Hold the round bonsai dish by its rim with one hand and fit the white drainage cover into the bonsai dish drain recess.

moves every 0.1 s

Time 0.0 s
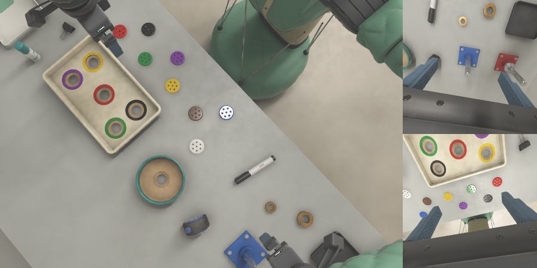C583 R444667326500600500437500578110e402630444 L542669203500600500563500422110e658646240

R500499502500500500491 L500498502500500500494
R501500497499499499500 L498499505501498500500
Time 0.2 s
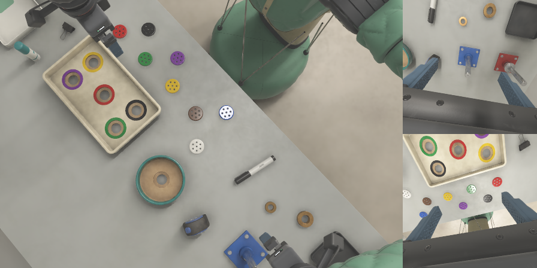C583 R444667326500600500437500578110e402630444 L542669203500600500563500422110e658646240

R501501490499498498481 L494501511502495500488e491503495
R501504481498496497500 L489504517503491500500e486503493
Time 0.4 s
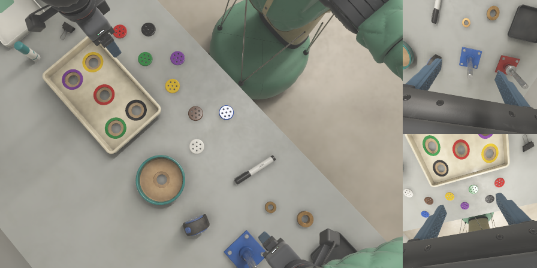C583 R444667323502600499435502576091e401631443 L540670206500600502567502426098e658647240

R501506474497494496491 L484507523505487499495
R501508469497493495500 L481507528506485499500
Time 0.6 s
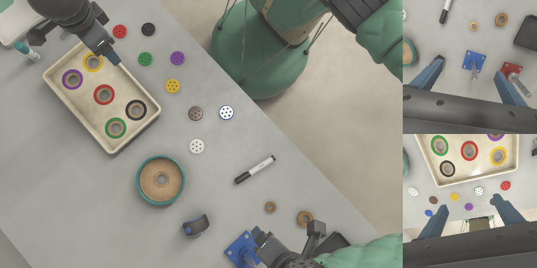C583 R444669317505600498432505573082e401632438 L536671210500600506574504433093e656647239

R501509466496493494491 L479509532506483499494
R502510464495492494500e498517467 L479510532506482500500e485491497
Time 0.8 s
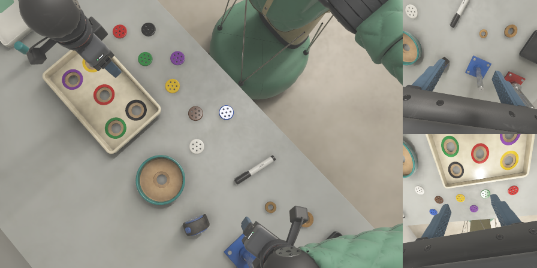C583 R445671310510599495429510569073e400635432 L532674216500599510582506443087e653646238

R503510464495492494491e499517467 L479511532507482500494e486490498
R503511464496492494500e500518466 L479511533507481499500
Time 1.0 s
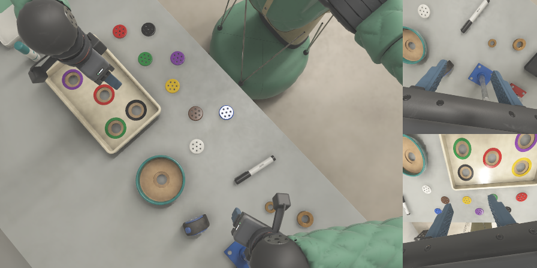C583 R445674302515599493425515565064e400638427 L527677223499599515589508454081e651644238

R502512464496492494490e500521466 L479511532507482499494
R501512465495492494500e501522467 L479512531507482500500e484502494
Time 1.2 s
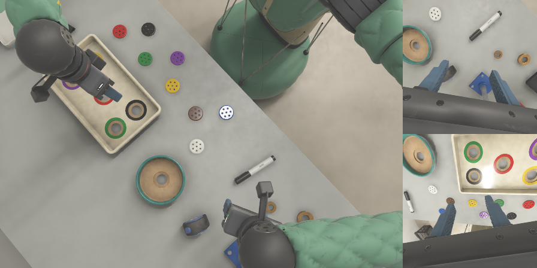C583 R446677294519598492422520560054e401642420 L523679229497598519594509467075e649642237

R502513465495492493491e502523467 L478513531507482500495e484509491
R502513465496492493500 L479515531507482500500e484508492
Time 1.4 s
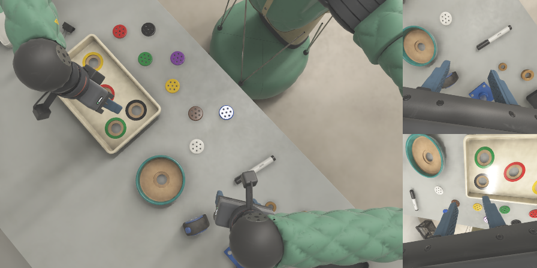C583 R446680286525596490420526554045e401646415 L518683235495597523597510480070e646644236

R502514465496492494491 L479514531507482500494e485500495
R502515467495493494500 L480515530507482500500e486498496
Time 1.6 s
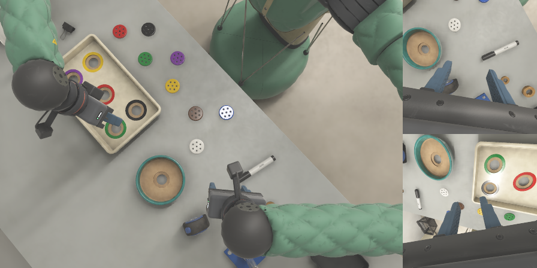C583 R447683279530595490418531549036e402650408 L513686241492596527599510493064e644644235

R502515467495493494500 L479515530507482500500e485498496
R502516467495492494500 L478517529507482500500e484498496
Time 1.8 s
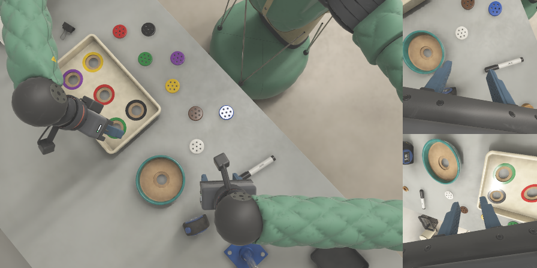C583 R447686274534593489418535545036e403654402 L510689245489595530599510504064e642643234

R503517468495492494500 L479518528507482500500e485503495
R502518469496492494500 L480519528507482500500e485512492
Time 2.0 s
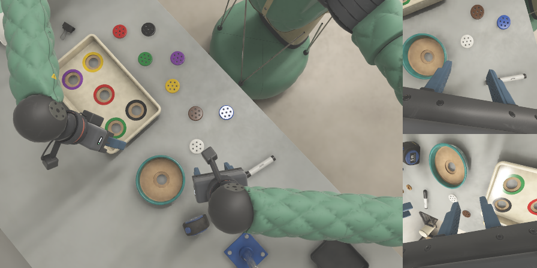C583 R448690265540591488417541537036e404659397 L504694252485593534598509520064e640643234

R502520469496492494500 L481520527507482500500e485513492
R502521470496492494500 L482522525507482500500
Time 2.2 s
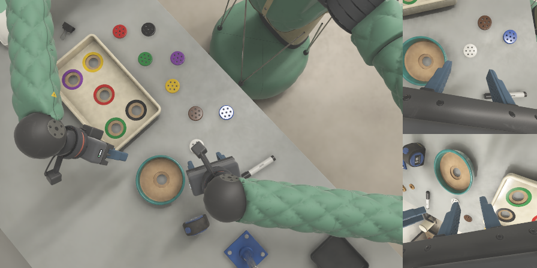C583 R448694260543589488417545533036e406664390 L501697256482592535595508530064e638646232

R502522473495493494500 L482523524507482500500
R502522476495493494500 L483523523507482500500
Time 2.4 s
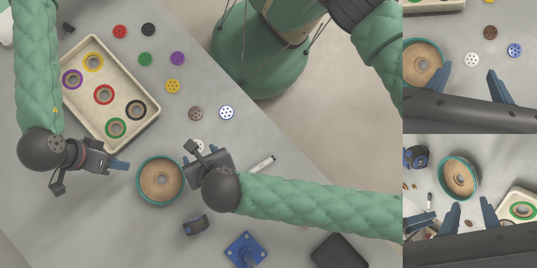C583 R448698254548587488417549527036e408669385 L497702261477590537590505542064e636647232

R502523479496493495500 L486523519506484500500
R502521484497494496500 L490520514505487500500e490502497
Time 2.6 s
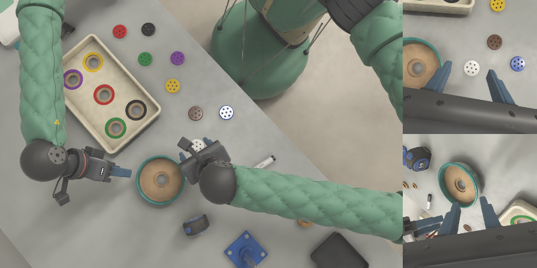C583 R449704249552585489418553521036e410674381 L494707265473588538585503553064e635648231

R501516489497496496500 L493517510504490500500
R501510494498497497500 L495511507502493500500
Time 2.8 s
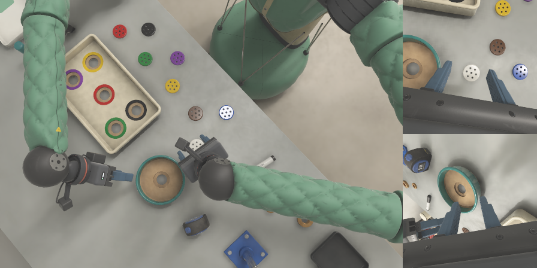C583 R449708246555583489419556518036e412678378 L492711266470587539581501559064e634648231

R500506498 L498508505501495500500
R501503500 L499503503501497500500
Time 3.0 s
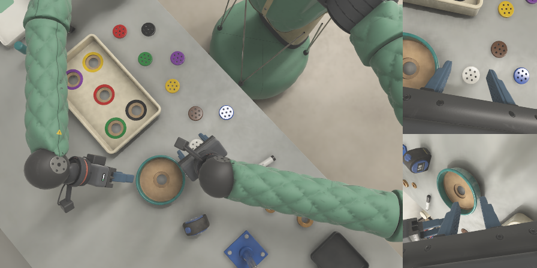C583 R449710245556582490420557516036e412679377 L492714267469587539578500563064e633648230

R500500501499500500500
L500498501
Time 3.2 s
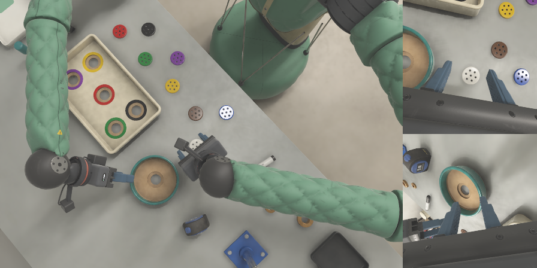C583 R449710245556582489420557515036e412680377 L492714267468587539577500563064e633648230

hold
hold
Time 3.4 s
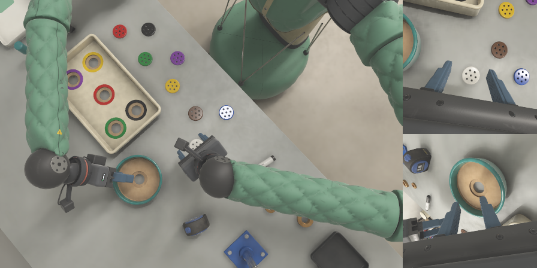C583 R449710245556582489420557515036e412680377 L492714267468587539577500563064e633648230

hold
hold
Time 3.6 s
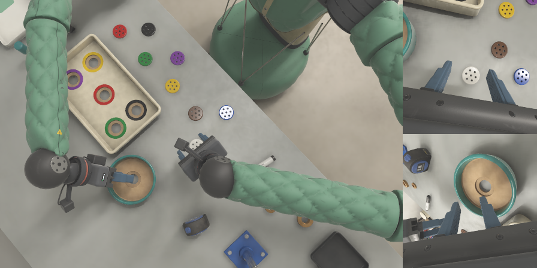C583 R449710245556582489420557515036e412680377 L492714267468587539577500563064e633648230

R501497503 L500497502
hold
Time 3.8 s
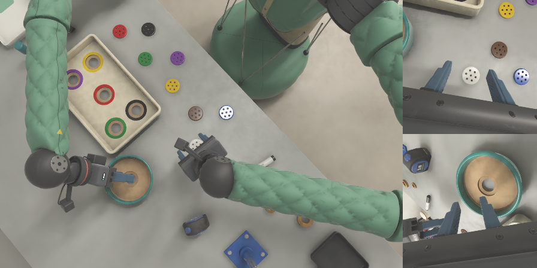C583 R449710245556582489420557516036e412680377 L492714267468587539577500563064e633648230

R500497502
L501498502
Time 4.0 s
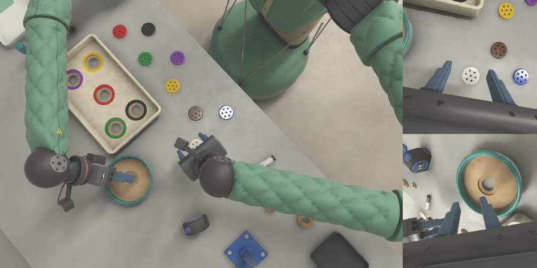C583 R449709245556582489420557516036e412680377 L492714268468587539578500563064e633648230

hold
R498498502 L501499502
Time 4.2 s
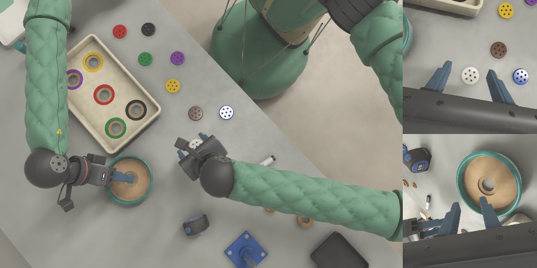C583 R449709245556582489420557515036e412680377 L492714268468587539578500563064e633648230

R482499504 L503507503e497511496
R464501505 L507516504e500520495
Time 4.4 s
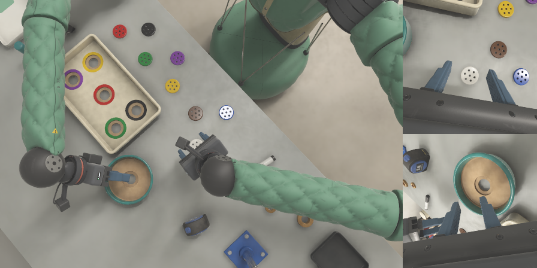C583 R444709246556582489420557516036e412680378 L493716268468587539577500563064e634650230

R457511505 L507523503e500521495
R463521504 L505524503
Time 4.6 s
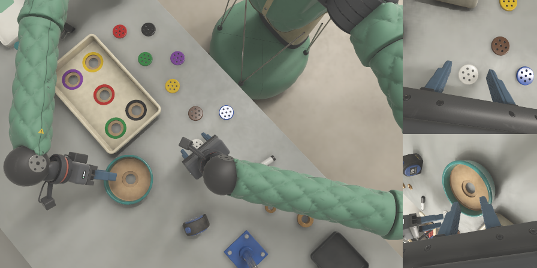C583 R435713246557582489420558516036e411681378 L494721268468587539577500563064e635654229

R479526503 L503520502
R495523502 L501515502
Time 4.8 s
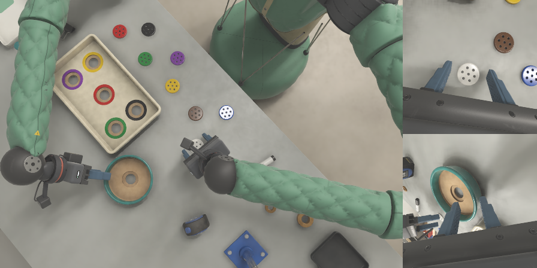C583 R432719246557582489420558515036e411684379 L494725269469587539577500563064e635656229

R504517501 L501508502
R504509501 L501504501
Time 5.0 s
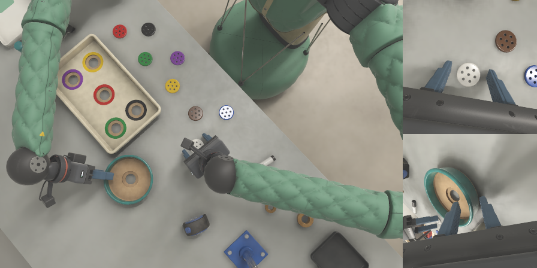C583 R433722246556582489420558515036e411686379 L494727269468586539578500563064e635657229

R502503501 L501501501
L500500501
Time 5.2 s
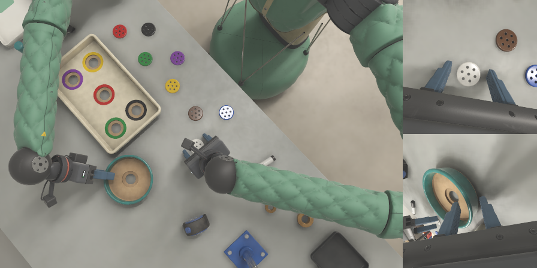C583 R433722246556582489420557515036e411687379 L495728269468586539578500563064e635657229

hold
hold
R501498501500500500474 L500498501500500500474
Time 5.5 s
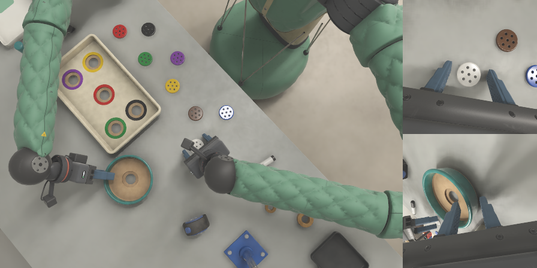C583 R433723246556582489420557516036e411687379 L494728269468587539578500563064e635657229

hold
hold
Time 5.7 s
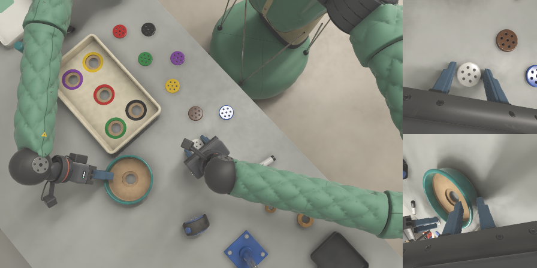C583 R433722246556582489420557516026e411687379 L494728269468586539578500563049e635657229

R500499502
hold
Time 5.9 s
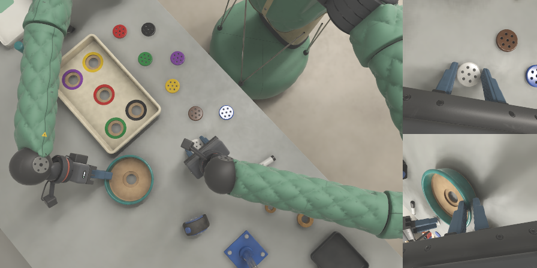C583 R433723246556582489419557516013e411687379 L494728269468586539578500563043e635657229

hold
L500491502499500500494
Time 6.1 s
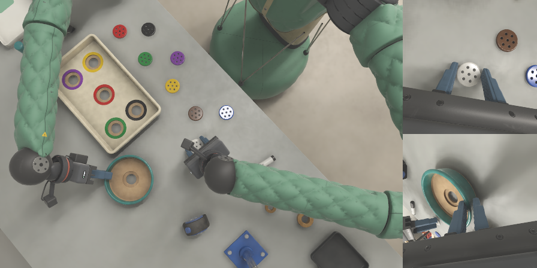C583 R433723246556582489419557516013e411687379 L494728269468586539577500563043e635657229

L499482501
L494472498e491490500
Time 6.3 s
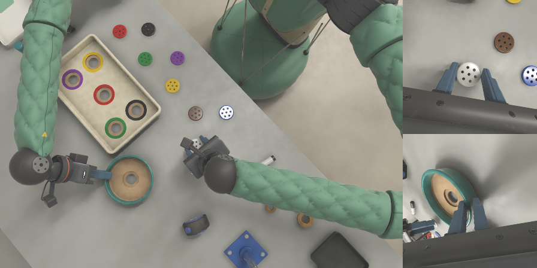C583 R433723246556582489419557516013e411687379 L494723268468587538577500563043e635656229

L487468495e484485500
L474470490
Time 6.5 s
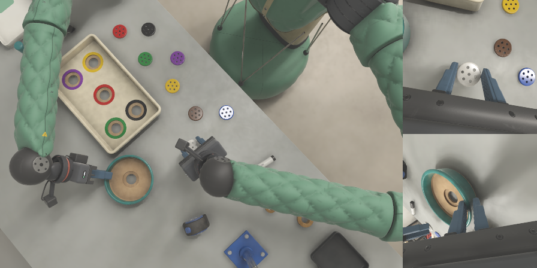C583 R433723246556582489419557516013e411686379 L491717267469587538578500563043e633653229

L462477484
L455485480
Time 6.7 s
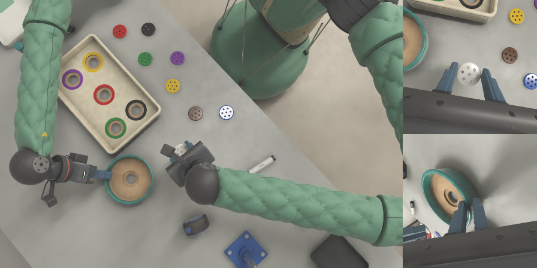C583 R433723246556582489419557516013e411687379 L482713263469587539578500563043e626650228

L454492479e451492496
L453495479e451494497
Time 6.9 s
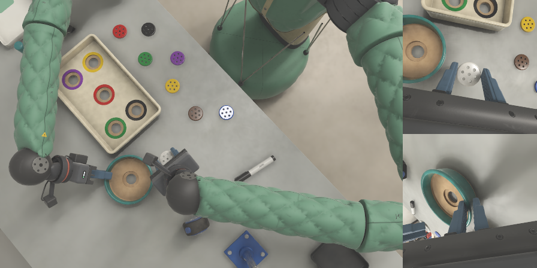C583 R433723246556582489419557516013e411687379 L472712258469587539578499563043e617648228

L453498478e449497498
L453501479e448501499
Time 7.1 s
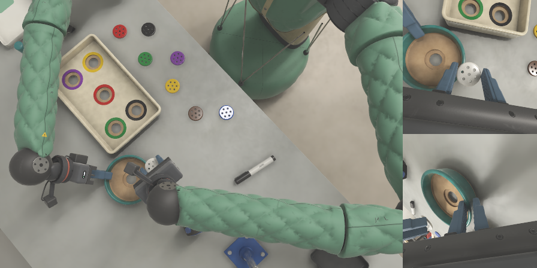C583 R433723246556582489419557516013e411686379 L463712253469587539578499563043e608646227

L455505480e449504500
L461511483e454508500
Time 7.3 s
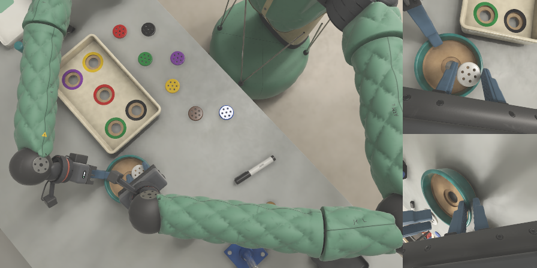C583 R433723246556582489419557516013e411686379 L453713248469587539578499563043e598646227

L470517487e462511500
L483518493
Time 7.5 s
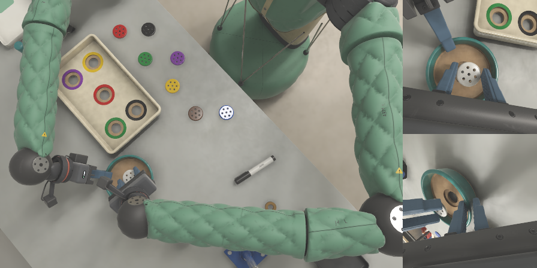C583 R433723246556582489419557516013e411686379 L448718246469587539578500563043e591647227

L493516497
R501497501 L499511500
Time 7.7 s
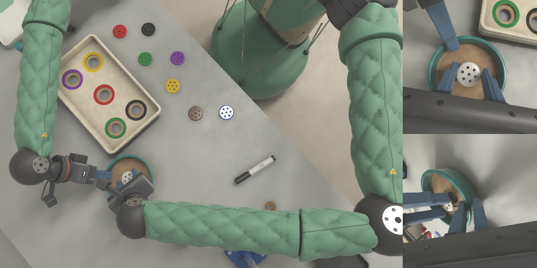C583 R433723246556582489419557516013e411686379 L447721245469587539578500563043e589649227

L500505501
L500501501500500500500
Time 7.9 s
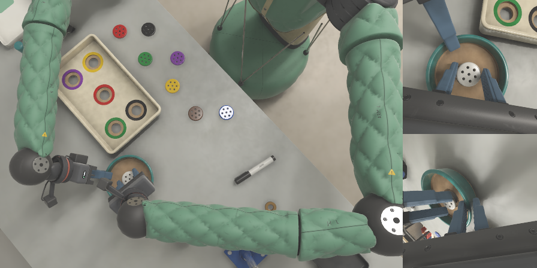C583 R433723246556582489419557516013e411686379 L447722245469587539578500563043e589650227

hold
R500497502
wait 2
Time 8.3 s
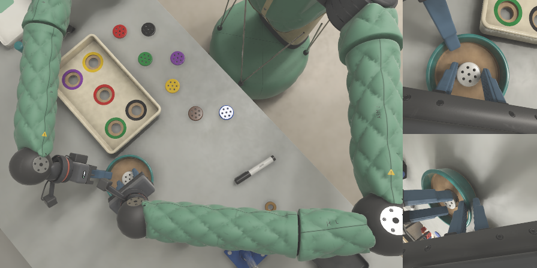C583 R433723246556582489419557516013e411686379 L447722245469587539578500563043e589650227

hold
L500500502
L500501502
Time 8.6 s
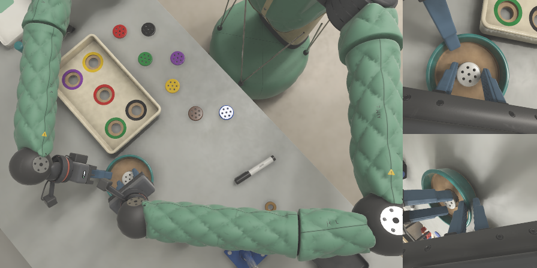C583 R433723246556582489419557516013e411686379 L447722245469587539578500563043e589650227

L501503501
L501503501
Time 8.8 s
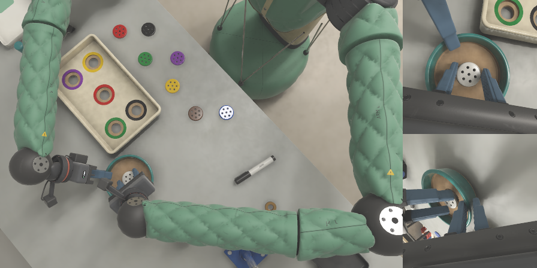C583 R433723246556582489419557516013e411686379 L447723245469587539578500563043e589651227

L500502501
L500501502
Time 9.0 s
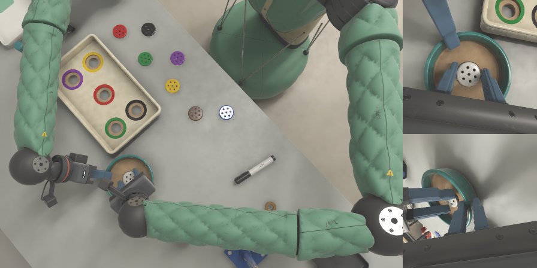C583 R433723246556582489419557516013e411686379 L447724245469587539578500563043e589651226

hold
hold
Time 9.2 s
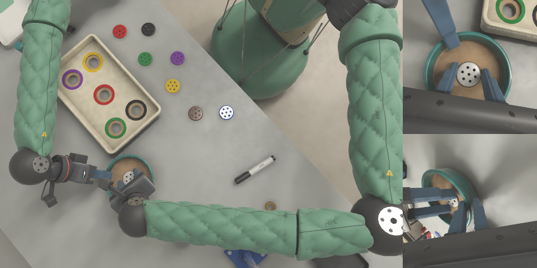C583 R433723246556582489419557516013e411686379 L447725245469587539578500563043e589651226

hold
L500499501500500500510
L500499501500500500509
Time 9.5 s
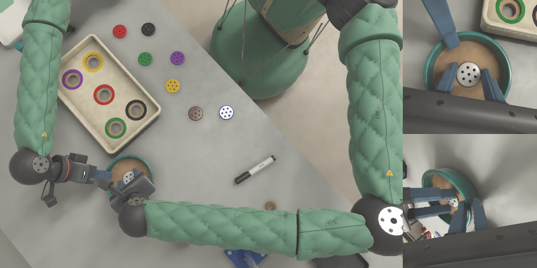C583 R433723246556582489419557516013e411686379 L447725245469587539578500563043e589651226

hold
R501498501
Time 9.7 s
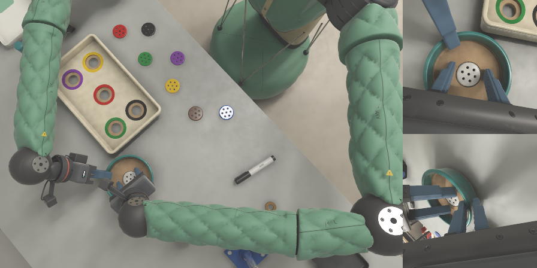C583 R433723246556582489419557516013e411686379 L447725245468587539578500563052e589651226

L501497501
L501494501
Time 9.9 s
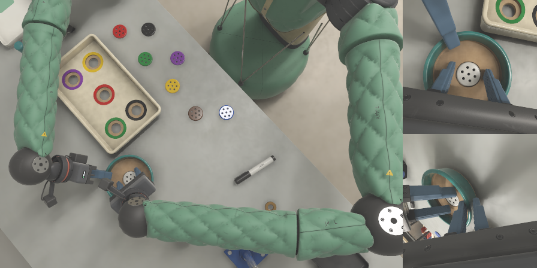C583 R433723246556582489419557516013e411686379 L447724245469587539578500563052e589651226

L500493502500500500464
hold
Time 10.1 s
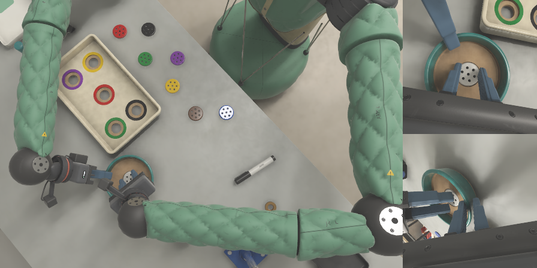C583 R433723246556582489419557516013e411686379 L447723245469587539578500563031e589651226

hold
hold
L500500501
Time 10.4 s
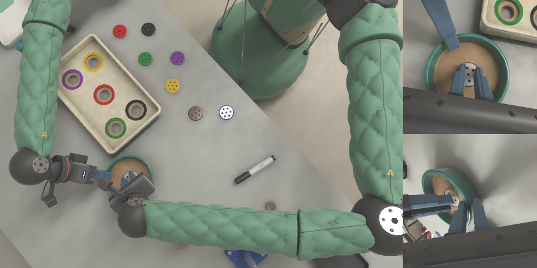C583 R433723246556582489419557516013e411686379 L447723245469587539578500563016e589651227

L500502501
L501503501
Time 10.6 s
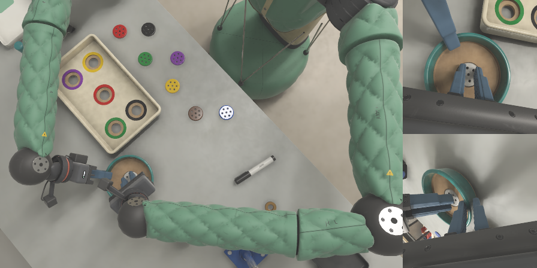C583 R433723246556582489419557516013e411686379 L447724245469587539578500563016e589651226

L501503501
L500502501
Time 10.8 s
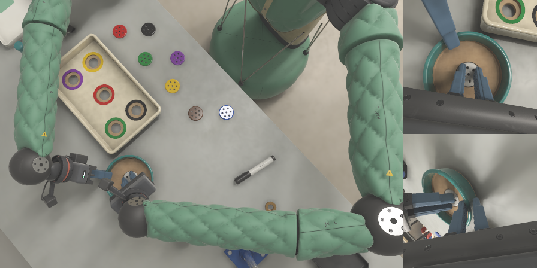C583 R433723246556582489419557516013e411686379 L447725245468586539578500563016e589652226

hold
hold
L501496500
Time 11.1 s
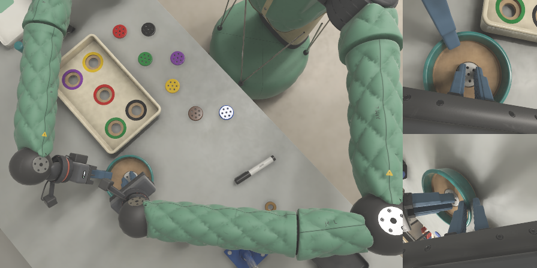C583 R433723246556582489419557516013e411686379 L447725245468586539578500563016e589652226

R500498501500500499523 L502490499e495498501
L504481497
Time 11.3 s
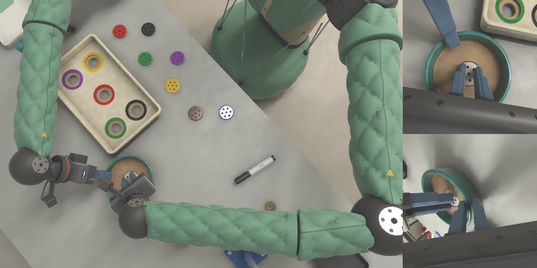C583 R433723246556582489419557516013e411686379 L447724244469586539578500563016e589651226

L506475496499500500540
R501498502 L507473495500500500540
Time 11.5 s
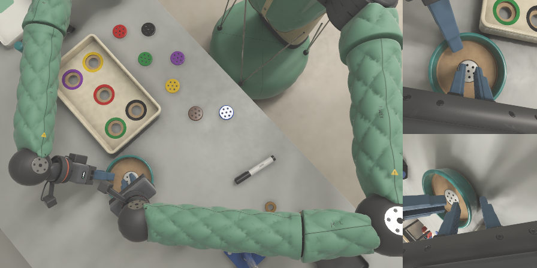C583 R433723246556582489420557516036e411686379 L448719243469587539578500563016e591649227

L507473495500500500540
L508474495500500500527e501496501
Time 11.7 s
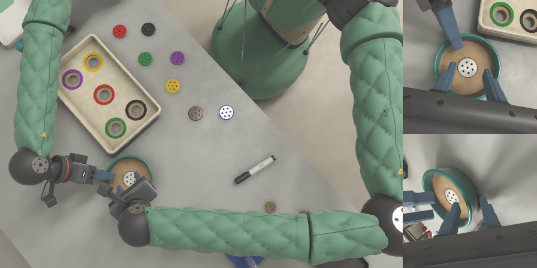C583 R433723246557582489420558516036e411686379 L449715242468586539578500563048e593648227

R499497502 L508474495e501494502
R497490503e505496492 L509473494e497497501
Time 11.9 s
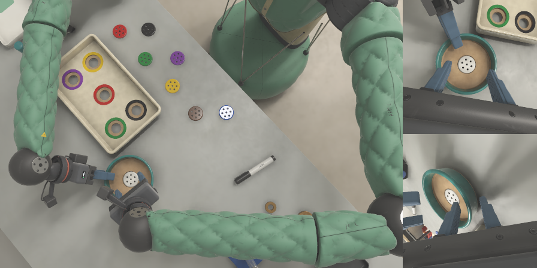C583 R433723246557582489420558516036e411687379 L451710241468586539578500563064e595646227

R494480503 L509475495e501497501
R488469505 L510474494
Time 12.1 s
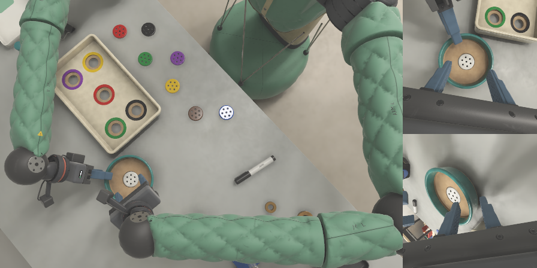C583 R432720247557582489420558516036e411684379 L453705239469587539578500563064e597644228

R482463507 L511475494
R477460509 L511475493
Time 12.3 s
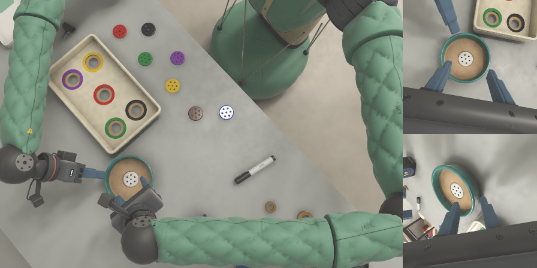C583 R429714247557582489420558516036e411680380 L455700238468586539578500563064e599643228

R477462509 L511476494
R480470509 L509481495
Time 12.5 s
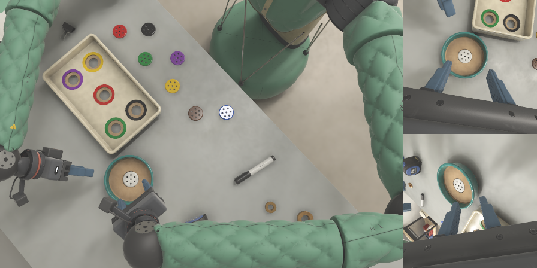C583 R424706249557582489420558516036e411676380 L457695236468586539578500563064e602642228

R485479507 L507486497
R491489504 L504492499
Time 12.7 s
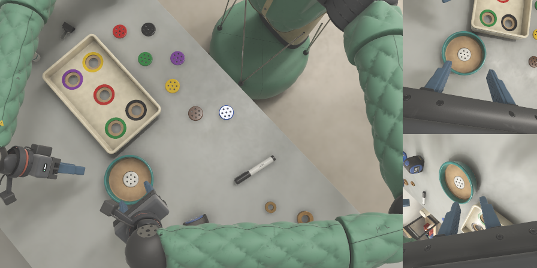C583 R420700250557582489420558516036e411674380 L459692235468586539578500563064e603642228

R497495503 L502495500
hold
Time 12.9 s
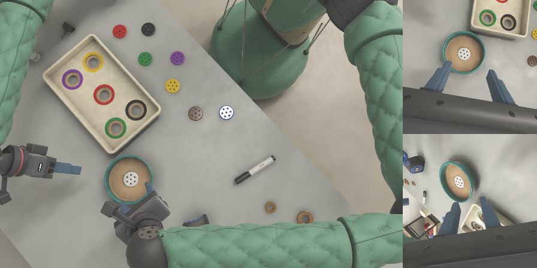C583 R418699251557582489420558516036e411674380 L460690235468586539578500563064e603642228

hold
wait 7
R500498501
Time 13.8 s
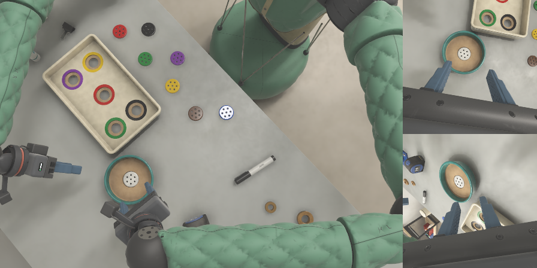C583 R419699251557582489420558516036e411674380 L460690235468587539578500563064e603642228

hold
hold
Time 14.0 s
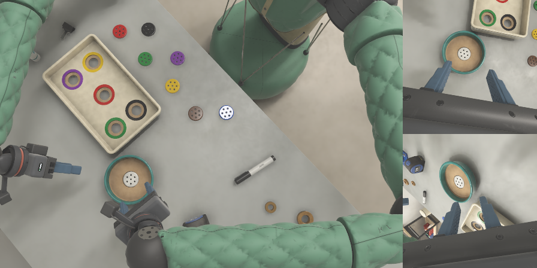C583 R418699251557582489420558516036e411674380 L460690235468587539578500563064e603642228

hold
hold
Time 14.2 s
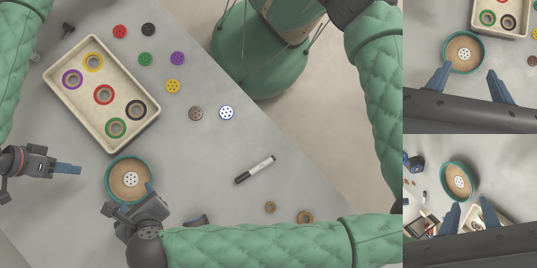C583 R419699251557582489420558516036e411674380 L460690235468587539578500563064e603642228

done
